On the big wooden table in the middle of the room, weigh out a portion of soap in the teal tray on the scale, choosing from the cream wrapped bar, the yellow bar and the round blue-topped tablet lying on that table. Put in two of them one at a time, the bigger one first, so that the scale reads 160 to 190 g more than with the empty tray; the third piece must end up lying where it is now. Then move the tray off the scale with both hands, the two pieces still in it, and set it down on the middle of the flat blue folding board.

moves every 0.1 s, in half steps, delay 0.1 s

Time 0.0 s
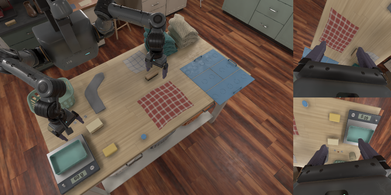C557 R401696331506600501443504418094e342632383 L502689411501600495417503556094e440623461

hold
R500496500 L500496500
R500484500e500484500 L500484500e500484500
R500468500e500466500 L500466500e500466500
R500454498e502456502 L500454500e500456502
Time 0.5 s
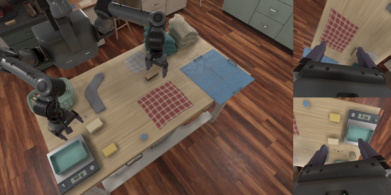C557 R401693331506600501443504418094e342630383 L502686411501600495417503556094e440621462

R500450500e504456503 L500450500e505456505
R500452500e504458503 L500452500e504458503
R500458500e502460502 L502458500e502460500
R500460500e500460500 L500462500e500460500
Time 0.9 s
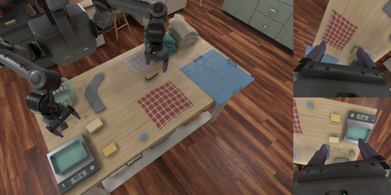C557 R401681331506600501443504418094e343618384 L502675411501600495417503556094e440610462

R500460500e500460500 L500462500e500460500
R500462500e500460498 L500462500e500460498
R500470500e495462495 L500468500e495462495
R500482500e493472493 L500482500e495472493
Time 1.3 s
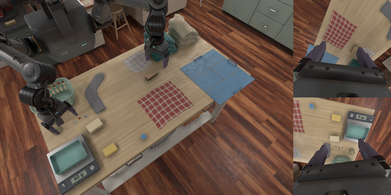C557 R401673331506600501443504418094e342610384 L502666411501600495417503556094e440601462

hold
hold
hold
hold
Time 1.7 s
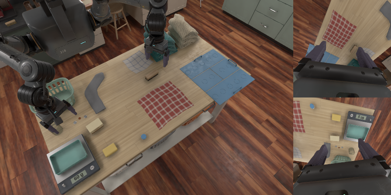C557 R401673331506600501443504418094e342608383 L502666411501600495417503556094e440599461

hold
B499499496
B497496483
B493493465
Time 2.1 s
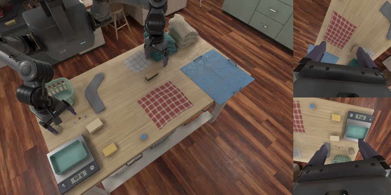C557 R397673330506600501441504419094e339608384 L500666408501600495418503558094e438599460

B490490450
B489488441
B488488439
B489489443
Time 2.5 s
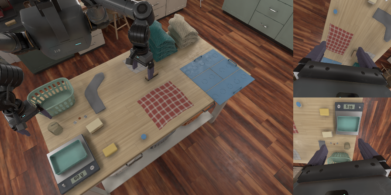C557 R363672327506600500428504430094e315608390 L477666387500600495429503571094e426599449

B491491454
B494494470
B498497488
hold
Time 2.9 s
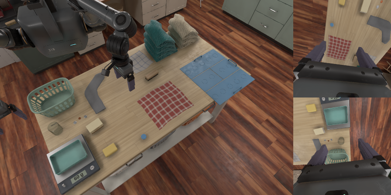C557 R343672329506600499422504438094e301608396 L463666377499600495437503577094e418599443

hold
hold
hold
R500500500
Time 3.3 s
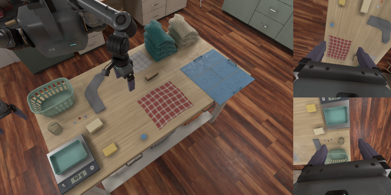C557 R344672328506600499422504438094e302608396 L464666377499600495436503577094e418599443

hold
hold
R500502500
R506512499502494500500
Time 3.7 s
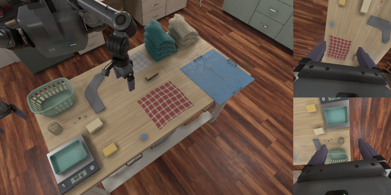C557 R344673329506600499422504438094e302608396 L464666377499600495436503577094e418599443

R514530500504484497500
R522552501505474495500
R531574504507464495500e500540470
R541592509509456491500e501554462
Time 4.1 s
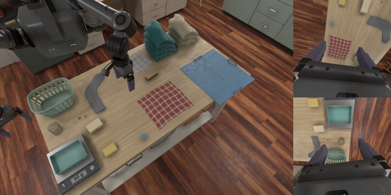C557 R349684329508600505436509424094e303614391 L463666377499600495436503577094e418599443

R548608516510450487500e499562460
R553620523510444483500e497570460
R561626532509440477500e495578460
R564630542508438471500e493584463
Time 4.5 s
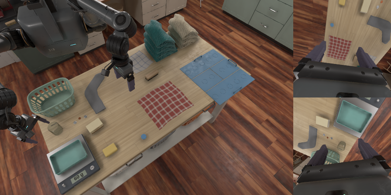C557 R361709334516597518474522406094e303629383 L463666377499600495436503577094e418599443

R565630550508440467500e491594465
R564624556507442463500e492596471
R563616562505446459500e487598478
R559604565500454458500e480596486
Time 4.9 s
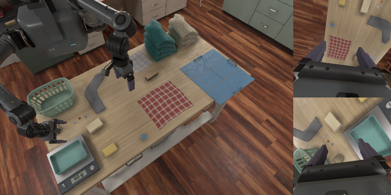C557 R375737346530589533524527407094e302650376 L464666377499600495436503577094e418599443

R552592562499460458500e479590491
R548578558499466460500e483586496
R543566553497472462500e484578500
R536554546496478466500e482568504
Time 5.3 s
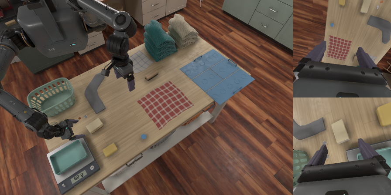C557 R386755359545578542554513417094e298669375 L464666377499600495436503577094e418599443

R527540535494484472500e484554504
R519530526495490478500e486542504
R514520518498494486500e491528507
R508512511499496492500e496516503
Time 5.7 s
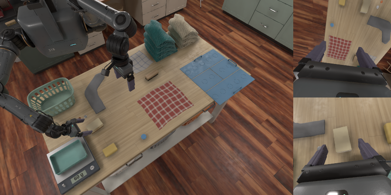C557 R390762366554572545563501422094e296678376 L463666377499600495436503577094e418599443

Re498506500
hold
hold
R502502502500500500494
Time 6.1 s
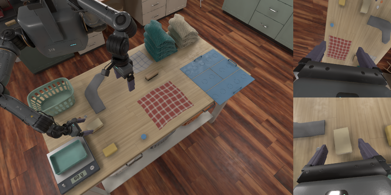C557 R391763366554571545564500423094e296679376 L463666377499600495436503577094e418600443

R514518512
R527536525
R532542530
R530540526
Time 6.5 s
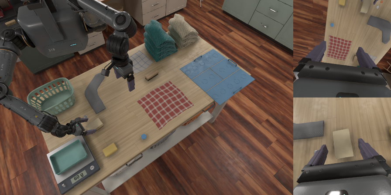C557 R395768370554571545564500423094e298682377 L464666377499600495436503577094e418600443

R525532519
R518528516
R514520512
R509514509
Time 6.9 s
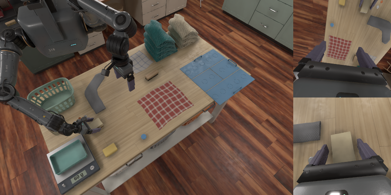C557 R400775374554571545564500423088e304687379 L463666377499600495436503577094e418600443

R506506503
hold
hold
R498500500500500500468
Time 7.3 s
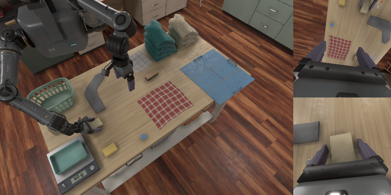C557 R401776375554571545564500423088e305688379 L463666377499600495436503577094e418600443

hold
hold
hold
hold
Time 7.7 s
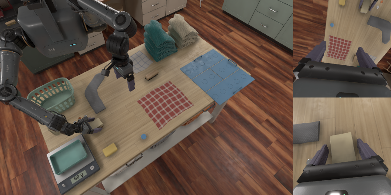C557 R401776375554571545564500423088e305688379 L463666377499600495436503577094e418600443

hold
hold
hold
hold
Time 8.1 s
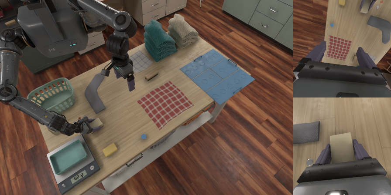C557 R401776375554571545564500423064e305688379 L463666377499600495436503577094e418600443

hold
hold
R500500500500500500490
hold
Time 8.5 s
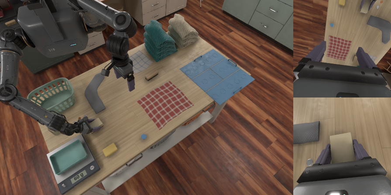C557 R401776375554571545564500423064e305688379 L463666377499600495436503577094e418600443

hold
hold
hold
hold
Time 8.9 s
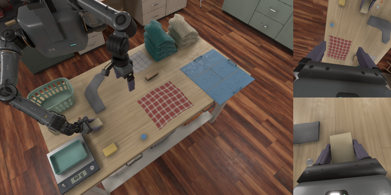C557 R401776375554571545564500423064e305688379 L463666377499600495436503577094e418600443

hold
R500486500
R500470498
R499452494
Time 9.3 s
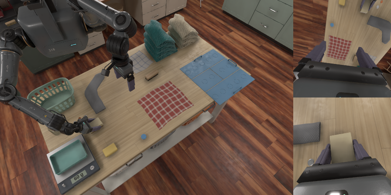C557 R400774375554571545564500423064e304687379 L464666377499600495436503577094e418600443

R497440494
R494426489
R490420483
R484426470500504500500
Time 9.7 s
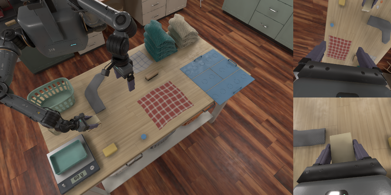C557 R399758372554571545564500423064e299678376 L464666377499600495436503577094e418600443

R479440460500512500500
R481462462500524500500
R486482468502532500500
R488492469502536500500
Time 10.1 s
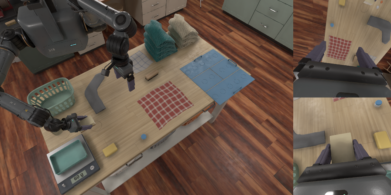C557 R396749365560571537553500415064e292674375 L463666377499600495436503577094e418600443

R485494466500536500500
R483496462498536500500
R480498458500536500500
R478500456500536500500
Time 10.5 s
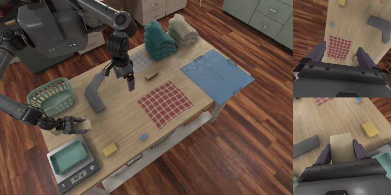C557 R392748356568571517524500403064e279678377 L463666377499600495436503577094e418600443

R476500453500536500500
R476502455500536500500
R476500453500536500500
R476500453498536500500
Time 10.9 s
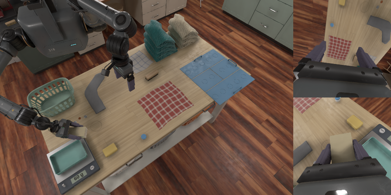C557 R386748346570571498497500400064e272680379 L463666377499600495436503577094e418600443

R476500453498536500500
R474502455500538500500
R474502455500538498500
R472500453500536500500
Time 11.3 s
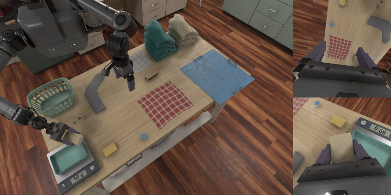C557 R381749336567571478469500405064e267682381 L464666377499600495436503577094e418600443

R474500453500536500500
R474500453500536500500
R472502455500536500500
R472500455498536500500
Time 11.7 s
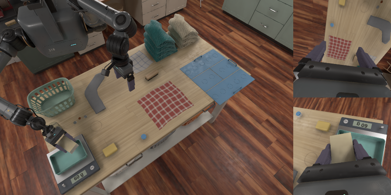C557 R374749325558571461444500417064e266683382 L463666377499600495436503577094e418600443

R472500455498536500500
R472500455500536500500
R472500457500534500500
R477500465500528500500
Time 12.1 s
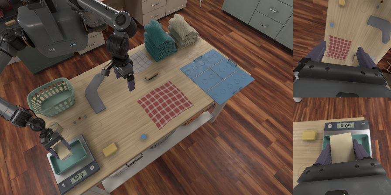C557 R368749315546571446424500435064e268684382 L463666377499600495436503577094e418600443

R482500474500522500500
R488500485500512500500
hold
hold
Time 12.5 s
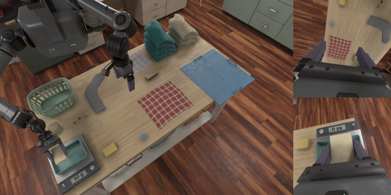C557 R366749312540571442418500443064e269685381 L463666377499600495436503577094e418600443

hold
hold
hold
R503522494500502502500
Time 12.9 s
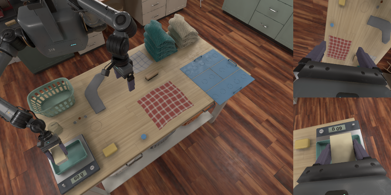C557 R366749312540571442418500443064e269685381 L463666377499600495436503577094e418600443

R507542489
R509548493
R503542496
R500538498
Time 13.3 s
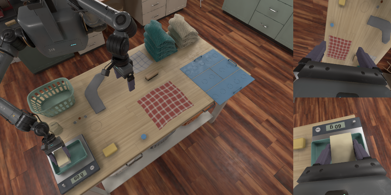C557 R367759310539571442417499444064e273689382 L464666377499600495436503577094e418600443

R500530500
R500522498
R500514500500500500514
R500506500
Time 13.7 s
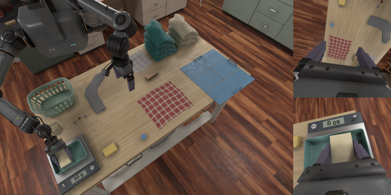C557 R367764310539571442417499444064e274691382 L463666377499600495436503577094e418600443

hold
hold
hold
hold
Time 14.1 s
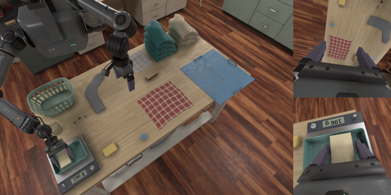C557 R367764310539571442417499444078e274691382 L463666377499600495436503577094e418600443

hold
hold
R498474502 L500500500500500500466
R493448507500500498500
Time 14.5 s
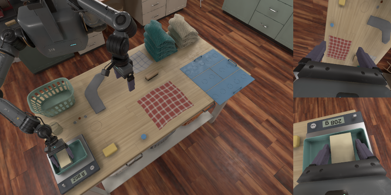C557 R367763310539571442417499444078e273690382 L464666377499600495436503577094e418600443

R482430504
R468430502500500500476
R448444489498500498500
R427470479498500498460
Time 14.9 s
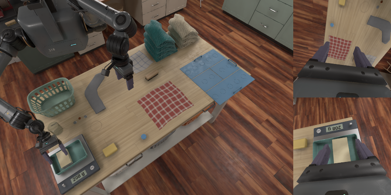C557 R360748310540570441417500444078e264684383 L464666377499600495436504577061e418600443

R418486476498500498460
R424494476498500498460
R437498478498500498460e464488517
R452498484500502500472e475488511
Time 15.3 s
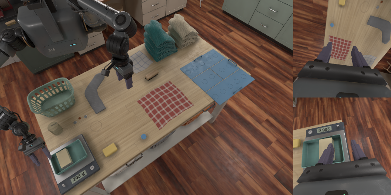C557 R343746305540569440417500444039e253681388 L463666377499600495436503577060e418599443

R474498489500502500500e489494506
hold
hold
hold
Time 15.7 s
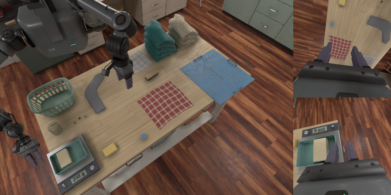C557 R340746304540569439417500445026e252681388 L464666377499600495436503577060e418599443

hold
hold
hold
L502500500500498500500
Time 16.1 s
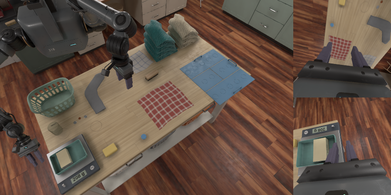C557 R340746304540569439417500445026e252681388 L463666377499600495436503577060e418599443

L506500499502496498500
L510502501501492496500
L512502500501488496500
L516502502503486494500
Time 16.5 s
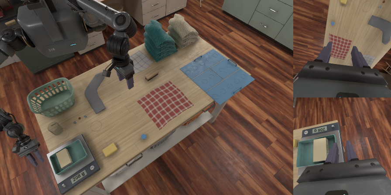C557 R340746304540569439417500445026e252681388 L465666377502600496432504573060e418600442

L520502501503482494500
L522502501503478492500
L527502503505476489500
L531500502504472487500
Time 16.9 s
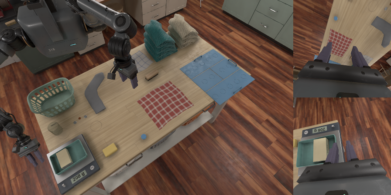C557 R340746304540569439417500445026e252681388 L470667378509600500422507562060e418601441

L533500502504468485500
L535498504504466483500
L537498505502464484500
L539496505502460482500
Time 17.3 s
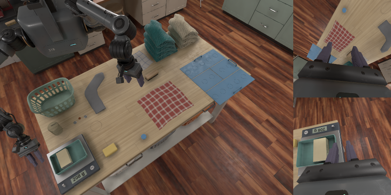C557 R340746304540569439417500445026e252681388 L478666378519598506410515540060e418603439

L541494507501458478500e498518482
L541492507501456476500e495520480
L541490509499452474500e496518482
L541486509496448472500
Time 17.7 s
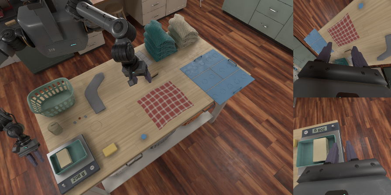C557 R340746304540569439417500445026e252681388 L486665380531594514405529512060e418606437

L539486509496448470500
L538482511496446468500
L536478511493444465500
L534474510489442461500e493522481
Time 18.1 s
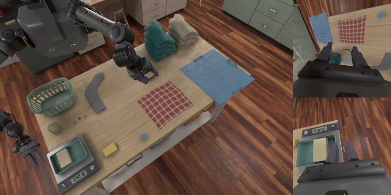C557 R340746304540569439417500445026e252681388 L496661382545585528421553468060e416610433

L530474510487442459500e495524480
L526472511484442458500e495524480
L522470511482440454500e493526481
L517466510481440450500e493528481
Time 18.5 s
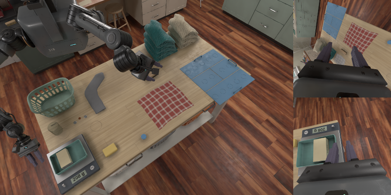C557 R340746304540569439417500445026e252681388 L502654385555573542464565433060e416615429

L509466509479440446500e493530481
L505464507476440443500e493532479
L501464508474442437500e493536479
L495460507473442431500e493542477
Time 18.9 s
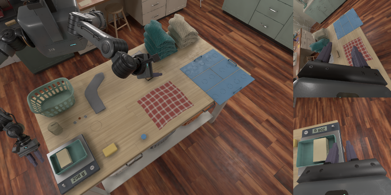C557 R340746304540569439417500445026e252681388 L503647386559559555518557420060e415620425

L490458503476444424500e496552472
L492458501488456427500e500562472
L496462499504474441500e505562473
L497466494523490459500
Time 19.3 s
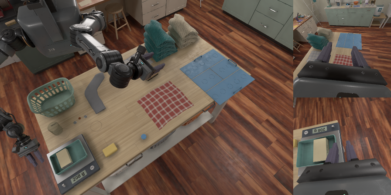C557 R340746304540569439417500445026e252681388 L502638387562534571568521430060e414631420

L497468490537498473500
L494470487544500482500
L489472479549500486500
L480476470553498487500
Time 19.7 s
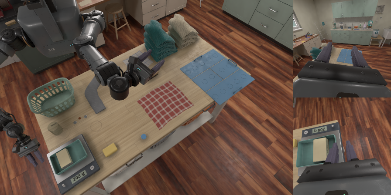C557 R340746304540569439417500445026e252681388 L500630384564496577575527439060e416646415

L467484464555496487500e505564491
L458490457555496487500e497568490
L447500448555494487500e497568494
L442512443556492485500e502566498
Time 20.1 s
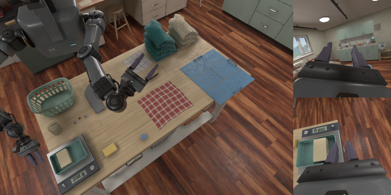C557 R340746304540569439417500445026e252681388 L491628374559459569580542456060e417660414

L442530441558490484500e500574502
L450556444559488486500e499586504
L472582455556486493500e500598512
L499596474550484499500e501604520
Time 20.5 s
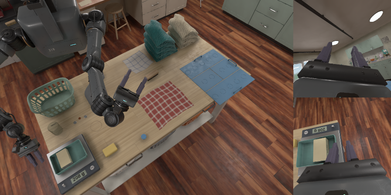C557 R340746304540569439417500445026e252681388 L481640362549428548586548484060e417679415

L521600493545486504500e500604528
L535604507539488507500e499604536
L541602519536490509500e500600542
L540598525534490512500e497598551
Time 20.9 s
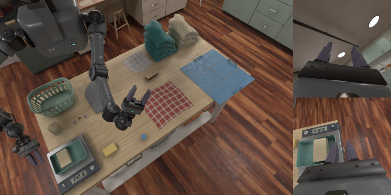C557 R340746304540569439417500445026e252681388 L487663363549418529584553508060e416702423

L534594530532492510500e493596557
L526590531534494510500e492592566
L516586530534494510500e489586572
L510582529534496510500e488580576
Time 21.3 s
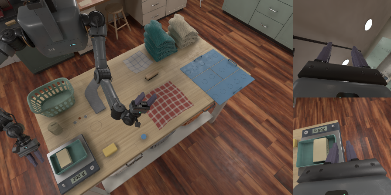C557 R340746304540569439417500445026e252681388 L493683370554417510579555527060e415722437

L505578526536500509500e491576584
L501570522537502507500e498570591
L502560512543508502500e511564597
L499546490550516497500e530558609
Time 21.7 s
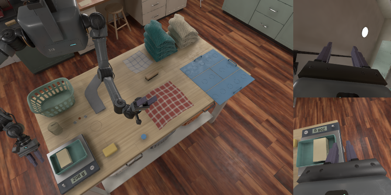C557 R340746304540569439417500445026e252681388 L494698374559420485577549541060e414738457

L489534465559524490500e555546610
L475530447562528484500e572530604
R500500500 L460534439564530478500e581514592
L444548439567530473500e582502584
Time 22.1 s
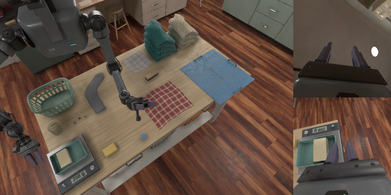C557 R340746304540569439417500445026e252681388 L488706364543432440589520541060e428745479

L429568449569530469500e581492582
L416588463570530465500e581482576
L408608478571530460500e578474572
L403624497573530456500e577468565
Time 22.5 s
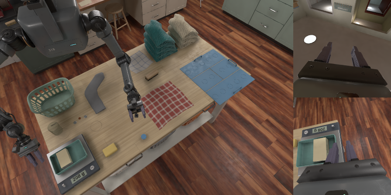C557 R340746304540569439417500445026e252681388 L470725356512468406596478520060e445741496

L397638515572532448500
L393644528571536438500
L399638531565538429500
L420610521551536425500
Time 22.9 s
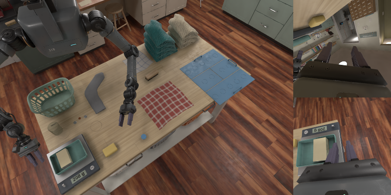C557 R340746304540569439417500445026e252681388 L447756361485521404575438474060e461733503

L444576505535534429500e549462455
L465546493524530436500e541464446
L482530486517526443500e533468445
L490522485513524448500e526470448
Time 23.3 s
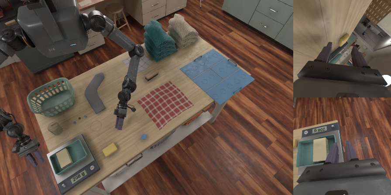C557 R340746304540569439417500445026e252681388 L438769361482549415529420448060e469725493

L500516486513524448500e522470451
L508512487512522450500e520470455
L517512490510520452500e521470459
L523510493510520452500e519470463
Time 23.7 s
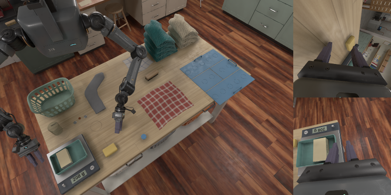C557 R340746304540569439417500445026e252681388 L439772358490562422487422439060e474719483

L531508494510518452500e518468465
L542510495510516454500e514468468
L550508495510514454500e514470472
L554506495510512456500e513472474
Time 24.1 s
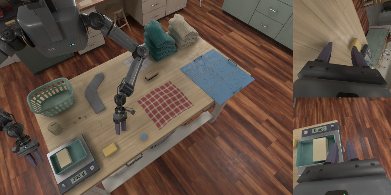C557 R340746304540569439417500445026e252681388 L445772357502570428454437437059e478711477

L552504495509512459500e511474476
L548498496507512461500e510472481
L542492499507512465500e510472483
L540490501508510467500e510474485
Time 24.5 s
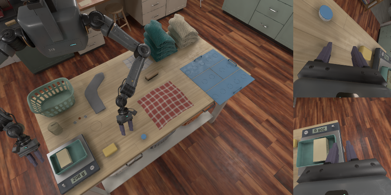C557 R340746304540569439417500445026e252681388 L455772357515571432435455439060e480707473

L542490500508508469500e508476485
L540490501509506473500e506478487
L538488501509506475500e507480489
L534488502507506477500e507482491
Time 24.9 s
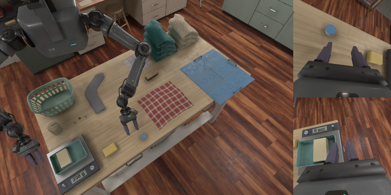C557 R340746304540569439417500445026e252681388 L465770357529571436422478441060e482700469

L533490502507504479500e505482491
L529490502508504481500e505484493
L524490501506504483500e505486495
L523492503504502487500e504490497
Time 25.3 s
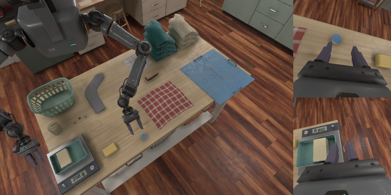C557 R340746304540569439417500445026e252681388 L472768358537569438418493443060e483697468

L518492502503502490500e502492498
L512496500503502492500e502494498
L508496501501500494500e502494498
hold
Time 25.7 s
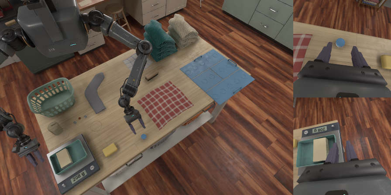C557 R340746304540569439417500445026e252681388 L475766358541568439417500444060e484695467

L502500500
hold
hold
hold
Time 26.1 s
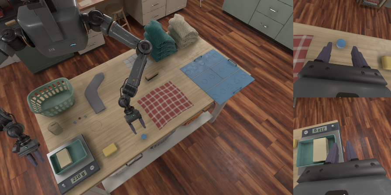C557 R340746304540569439417500445026e252681388 L475766358541567439417500444060e484695467

L511516491502502500500
L519530479
L521532475
L517528478
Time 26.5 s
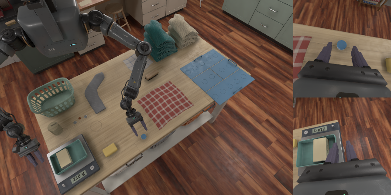C557 R340746304540569439417500445026e252681388 L478771354541568439417500444060e482696465

L514524480
L512520482
L508514487
L507508493
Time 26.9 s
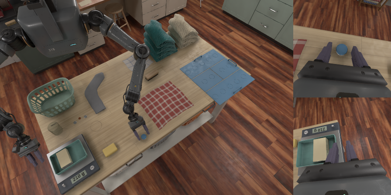C557 R340746304540569439417500445026e252681388 L481776350541568439417500444060e479698461

L504504497
L500502498
hold
L500500500500500500471
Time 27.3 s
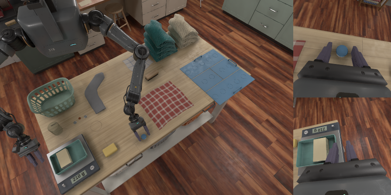C557 R340746304540569439417500445026e252681388 L481776350541568439417500445060e479698461

hold
hold
hold
hold
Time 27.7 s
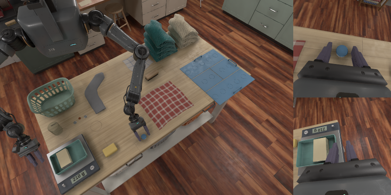C557 R340746304540569439417500445026e252681388 L481776350541568439417500445049e479698461

hold
hold
hold
L500500500500500500494
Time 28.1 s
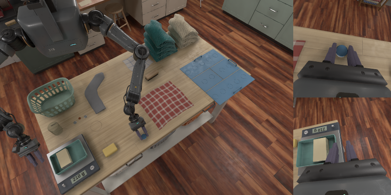C557 R340746304540569439417500445026e252681388 L481776350541568439417500445035e479698461

hold
hold
L498488500
L496472501
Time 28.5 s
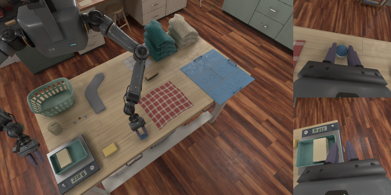C557 R340746304540569439417500445026e252681388 L481776350541568439417500445035e479698461

L494456499
L492446497
L487432496
L479422495
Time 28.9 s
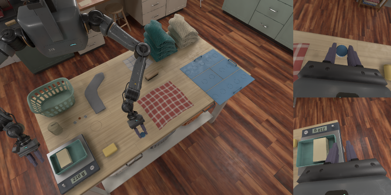C557 R340746304540569439417500445026e252681388 L479764349541568439417500445035e481694462

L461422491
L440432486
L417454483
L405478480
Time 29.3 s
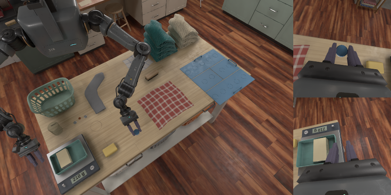C557 R340746304540569439417500445026e252681388 L467749347541568439417500445035e479693457

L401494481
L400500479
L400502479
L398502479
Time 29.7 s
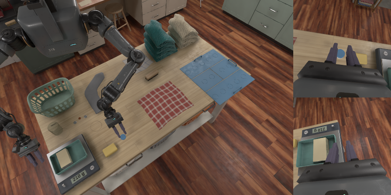C557 R340746304540569439417500445026e252681388 L445748342541568439417500445029e468699446

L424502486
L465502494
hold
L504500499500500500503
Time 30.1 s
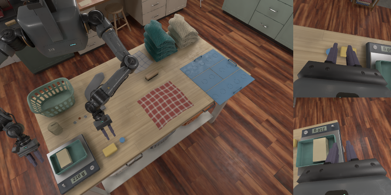C557 R340746304540569439417500445026e252681388 L435749340541568439417500444029e461701441

hold
L500502500500500500531
L503512510
L509526519
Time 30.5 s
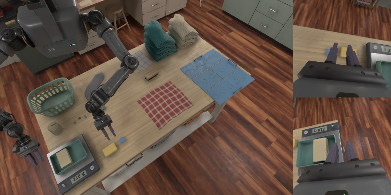C557 R340746304540569439417500445026e252681388 L435750341541568439417500444039e461701441

L512540529
L515548534
L515550536
L514546532
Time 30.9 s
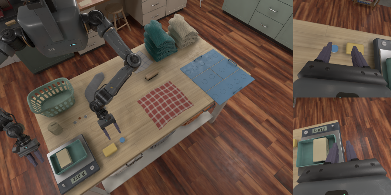C557 R340746304540569439417500445026e252681388 L438760348541568439417500445060e467702447

L512538527
L509530521
L506518513
hold
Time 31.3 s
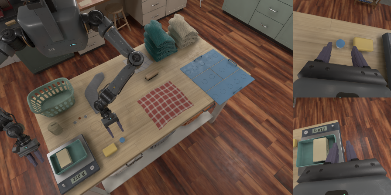C557 R340746304540569439417500445026e252681388 L440766353541568439417500444060e470702450

hold
L508516487498498500500
L519532477
L523532473
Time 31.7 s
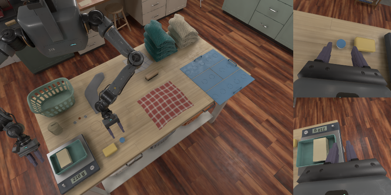C557 R340746304540569439417500445026e252681388 L442770350542567439417500444060e469701449

L519526475
L514524480
L510520483
L508514487
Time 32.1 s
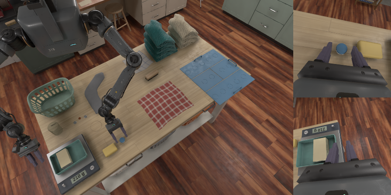C557 R340746304540569439417500445026e252681388 L446775346542567439417500444060e467700446

L505508491
L504504497
hold
hold
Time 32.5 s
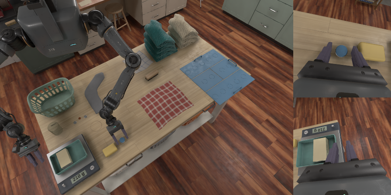C557 R340746304540569439417500445026e252681388 L446776344541567439417500444060e466700445

L500500500500500500471
hold
hold
hold
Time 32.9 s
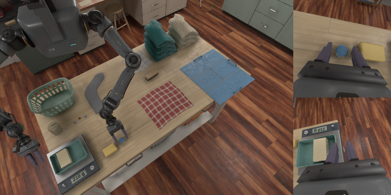C557 R340746304540569439417500445026e252681388 L446776344541567439417500444046e466700445

hold
hold
hold
L500500500500500500494
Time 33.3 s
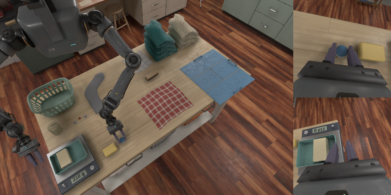C557 R340746304540569439417500445026e252681388 L446776344541567439417500444035e466700445

hold
hold
L498488500
L498474498
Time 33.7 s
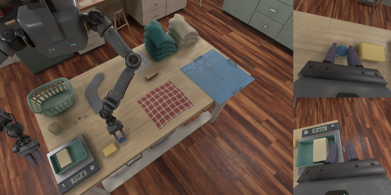C557 R340746304540569439417500445026e252681388 L446776345541567439417500444035e466700445

L498458498
L496446499
L490432497
L483422496
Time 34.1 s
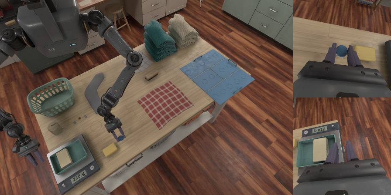C557 R340746304540569439417500445026e252681388 L445764344541567439417500444035e468699446

L464422491
L442432485
L419456480
L406478478
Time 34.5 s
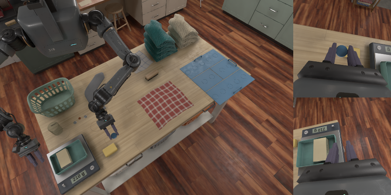C557 R340746304540569439417500445026e252681388 L433749341541567439417500444035e461701441

L400494479
L400500479
L400502479
L400502477500502500500
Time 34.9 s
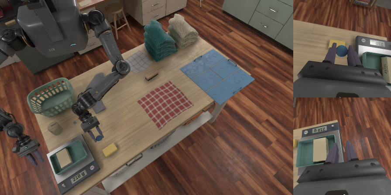C557 R340746304540569439417500445026e252681388 L411749337542567439417500444035e443704431

L402502477
L402502478
L403504480
L407504480
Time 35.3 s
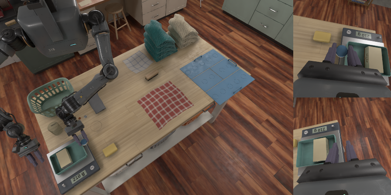C557 R340746304540569439417500445026e252681388 L389750332541567439417500444035e425702424

L423500482
L442500487
L469500494
hold
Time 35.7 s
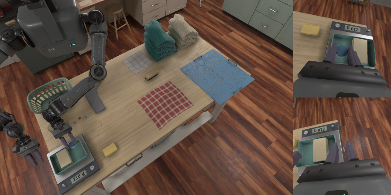C557 R340746304540569439417500445026e252681388 L376750329541567439417500444035e413699421

hold
hold
hold
L503524494
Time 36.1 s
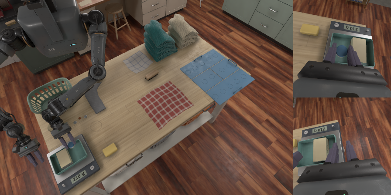C557 R340746304540569439417500445026e252681388 L376750329541567439417500444035e414699421

L505544489
L503548492
L499544496500500500500
L500538498
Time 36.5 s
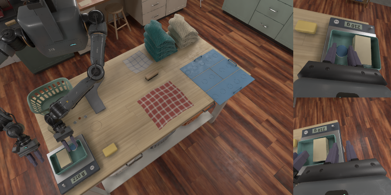C557 R340746304540569439417500445026e252681388 L377759327541567439417500444035e411699421

L500530500
L502522500
L500514500500500500511
L500508500
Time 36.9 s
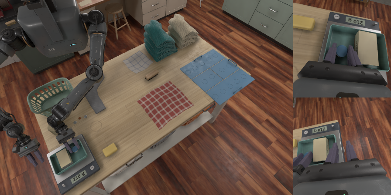C557 R340746304540569439417500445026e252681388 L377765327542567439417500444035e409700422

hold
hold
hold
L498498500
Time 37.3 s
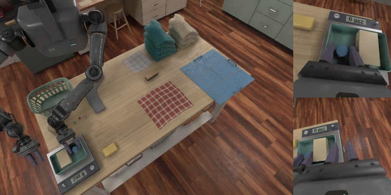C557 R340746304540569439417500445026e252681388 L377765327542567439417500444046e409700422

hold
hold
hold
R515504508 L499470504
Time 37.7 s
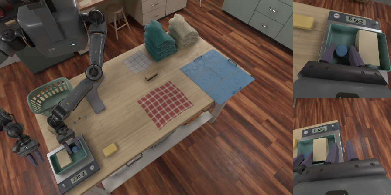C557 R340746304540569439417500445026e252681388 L377765327542567439417500444046e409700422

R531508518500498500500 L499442508500498502490
R537508519 L516430518
R530506516500498500500 L532436528502500502480
R517504510 L542456529
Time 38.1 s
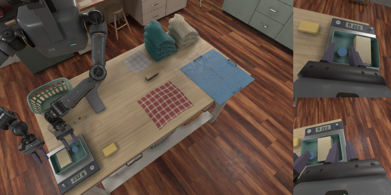C557 R347748307541569440417500444026e254682387 L380751331541568439417499444029e417701422

L544478525502498500500
L528492516502498500500
R500500500
hold
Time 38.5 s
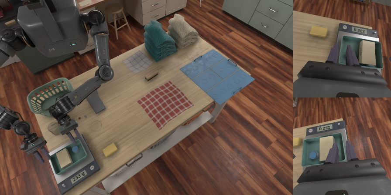C557 R347748308541569440417500444026e255682387 L386748334541569440418500443026e423705425

hold
R509520489 L506520487
R515540478 L513538476
R517546478 L517544478
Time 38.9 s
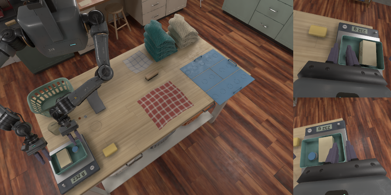C557 R349752305541569440417500444026e258684386 L387752332541569440418500443026e423702424

R510544485 L510544485
R505538491500500500500 L505538491
R501532496 L503530496
R502522498 L502522498
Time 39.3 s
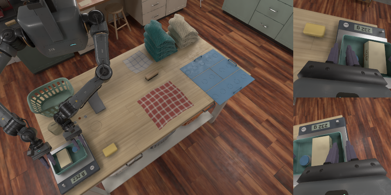C557 R351761303541569440418500443026e262688385 L389761329541569440418500443026e422701423

R502516498 L500516498
L500508498
R498504500
hold
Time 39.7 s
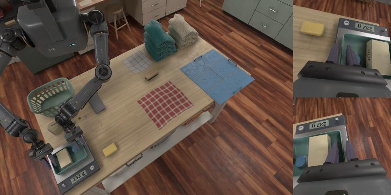C557 R351763303541569440417500444026e263689385 L389763329541569440418500443026e422701423

R500500500500500500474 L500500502500500500474
hold
L500500500
hold
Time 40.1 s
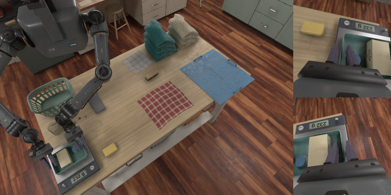C557 R351763303541569440417500444017e263689385 L389763329541569440418500443017e422701423

hold
hold
hold
hold
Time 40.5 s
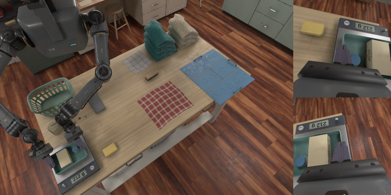C557 R351763303541569440418500443002e263689385 L389763329541569440418500443002e422701423

R500490500 L500490500
R500478500 L500478500
R500464498 L500464498
R500458498 L500456498
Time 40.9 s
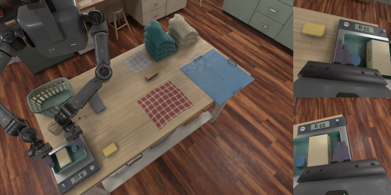C557 R351759303541569440418500443002e262688385 L389759329541569440418500443002e423701423

R500454498 L500454500
R500458500 L500458500
R500474500500500500500 L500474500
hold
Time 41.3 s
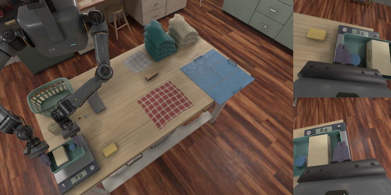C557 R351750303541569440418500443002e260684385 L389750329541569440418500443002e423700423

L500500500
hold
hold
B500502500
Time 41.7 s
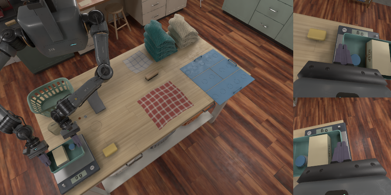C557 R351751303541569440418500443002e260684385 L389750329541569440418500443002e423700423

B499506501
B497511501
B496516502
B496520502
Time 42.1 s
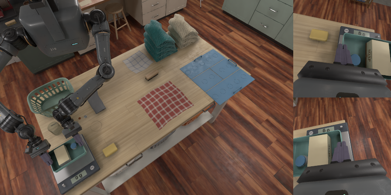C557 R355751305541569441418500443002e264684387 L394750332541569441418500443002e427700425

B495524503
B494527503
B494531503
B493536504
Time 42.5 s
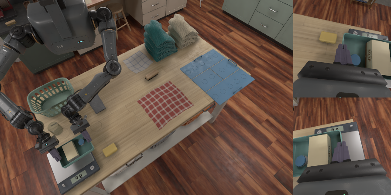C557 R367751311542569441418500442002e276684392 L405750338542569441418500442002e438700432

B492540504
B491543505
B490546505
B489550505
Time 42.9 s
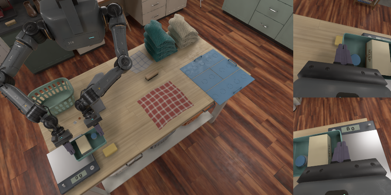C557 R386750321543569442419500441002e294684401 L424750348543569442419500441002e456700443

B488553506
B488556506
B488559506
B487561506
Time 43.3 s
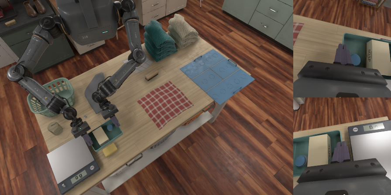C557 R411750335544569442420500440002e317684413 L449750363544569442420500440002e478700458

B486563507
B486565507
B486567507
B486569508
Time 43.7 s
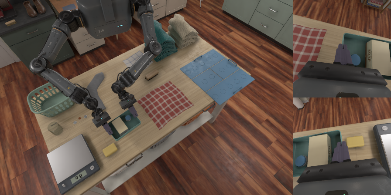C557 R440751351545569443422500438002e344684427 L477750380545569443422500438002e504700476

B485570508
B484571508
B484572508
B485572508
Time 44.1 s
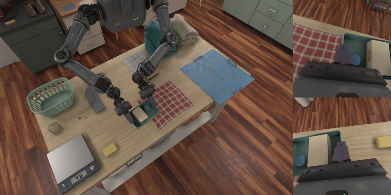C557 R471751370546569444423500436002e374684443 L507750400546569444423500436002e532700496

B485572507
B485572507
B484572508
B484572508
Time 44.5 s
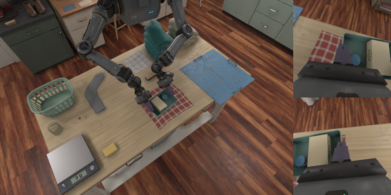C557 R502751389548569445425500434002e403684460 L537750420548569445425500434002e560700517

B485571508
B485569508
R500498498 B485568507
B486567507
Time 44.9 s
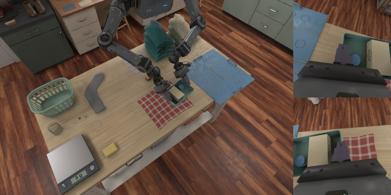C557 R532750409549569447426500432002e431684478 L566750441549569447426500432002e587700538

B487565507
B487562507
B487560506
B487558506
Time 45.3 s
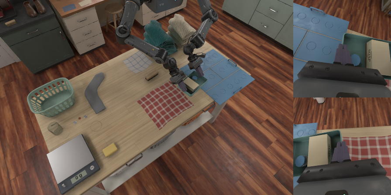C557 R558750428550569448428500431002e456684494 L592750460550569448428500431002e610700557

B488555506
B489552506
B490548505
B491545505
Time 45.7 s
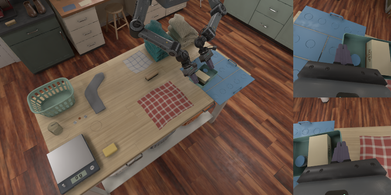C557 R580751443551569449429500430002e476684508 L613750476551569449429500430002e630700574

B491542505
B492538504
B493534503
B494530503
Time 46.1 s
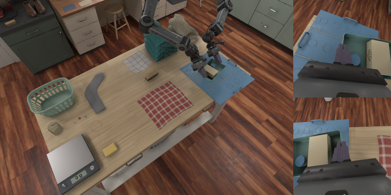C557 R594751454551569449430500429002e488684516 L627750487552569449430500429002e641700584

B494527503
B495522503
B496518502
B497513501
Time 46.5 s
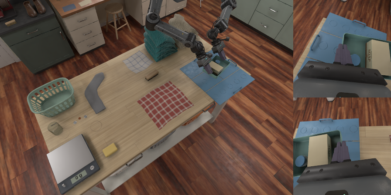C557 R604751463552569450430500428002e500684525 L637750496552569450430500428002e652700594

B498509501
B499505501
hold
hold
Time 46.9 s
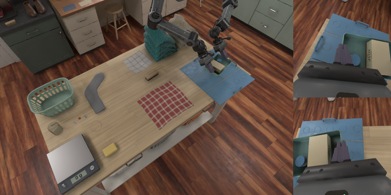C557 R607751464552569450431500428002e502684527 L639750498552569450431500428002e654700596

hold
hold
hold
R508524501 L508522503
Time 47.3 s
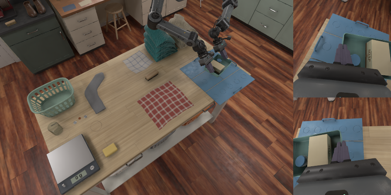C557 R607751464552569450431500428002e502684526 L639750498552569450431500428002e654700596

R519548504 L519546504
R521558507 L521558505
R517554504 L517554504
R510550501 L510550503
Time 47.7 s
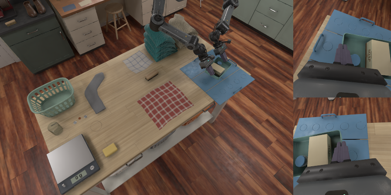C557 R611762465552569450431500428002e507690527 L643762499552569450431500428002e656701597

R504542501 L506544501
R502536500 L502536500
R500530500 L500528500
R500522500 L500520500
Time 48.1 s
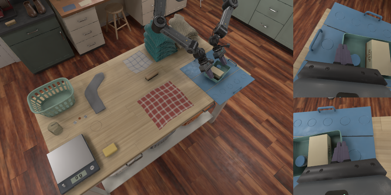C557 R611770465552569450431500428002e510694528 L644770499552569450431500428002e655702597

R500514500500500500522 L500516500500500500522
hold
R500500500
R500500500
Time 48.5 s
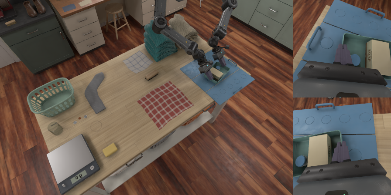C557 R611772465552569450431500428010e510695528 L644772499552569450431500428008e654702597

hold
hold
hold
hold
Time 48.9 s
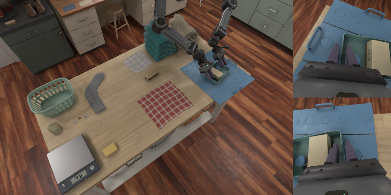C557 R611772465552569450431500428024e510695528 L644772499552569450431500428024e654702597

R500472500 L500472500
R498442500500500500510 L498444502500500500510
R492422503 L493422505
R486416514500500502533 L485414512500500500533
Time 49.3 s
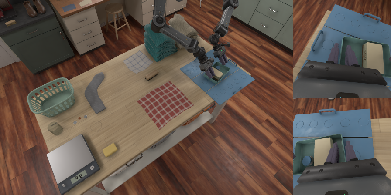C557 R611762466552569450430500428031e506690527 L643762499552569450430500428024e657701598

R477418525 L475418523
R470426530500500500525 L468428530500500500540
R469440528 L469442528
R477456521 L477456523
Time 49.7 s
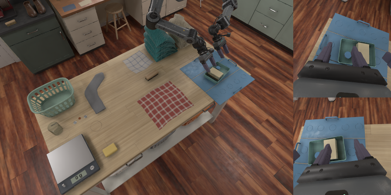C557 R605745472552569450430500428070e497683528 L637745505551569449430499429071e655707600

R489476511 L487476512
R497494504
L502500500
hold
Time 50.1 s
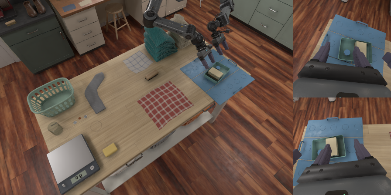C557 R603742473552569450431500428070e494682528 L636742506552569449430500428071e652709601

hold
hold
hold
hold
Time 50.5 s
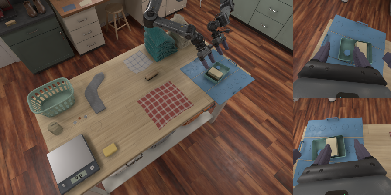C557 R603742473552569450431500428070e494682528 L636742506552569449430500428071e652709601

hold
hold
hold
hold
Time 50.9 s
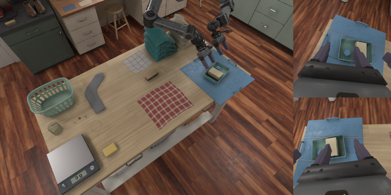C557 R603742473552569450431500428070e494682528 L636742506552569449430500428071e652709601

hold
hold
hold
hold
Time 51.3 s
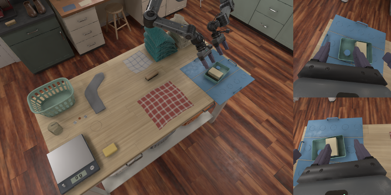C557 R603742473552569450431500428070e494682528 L636742506552569449430500428071e652709601

done
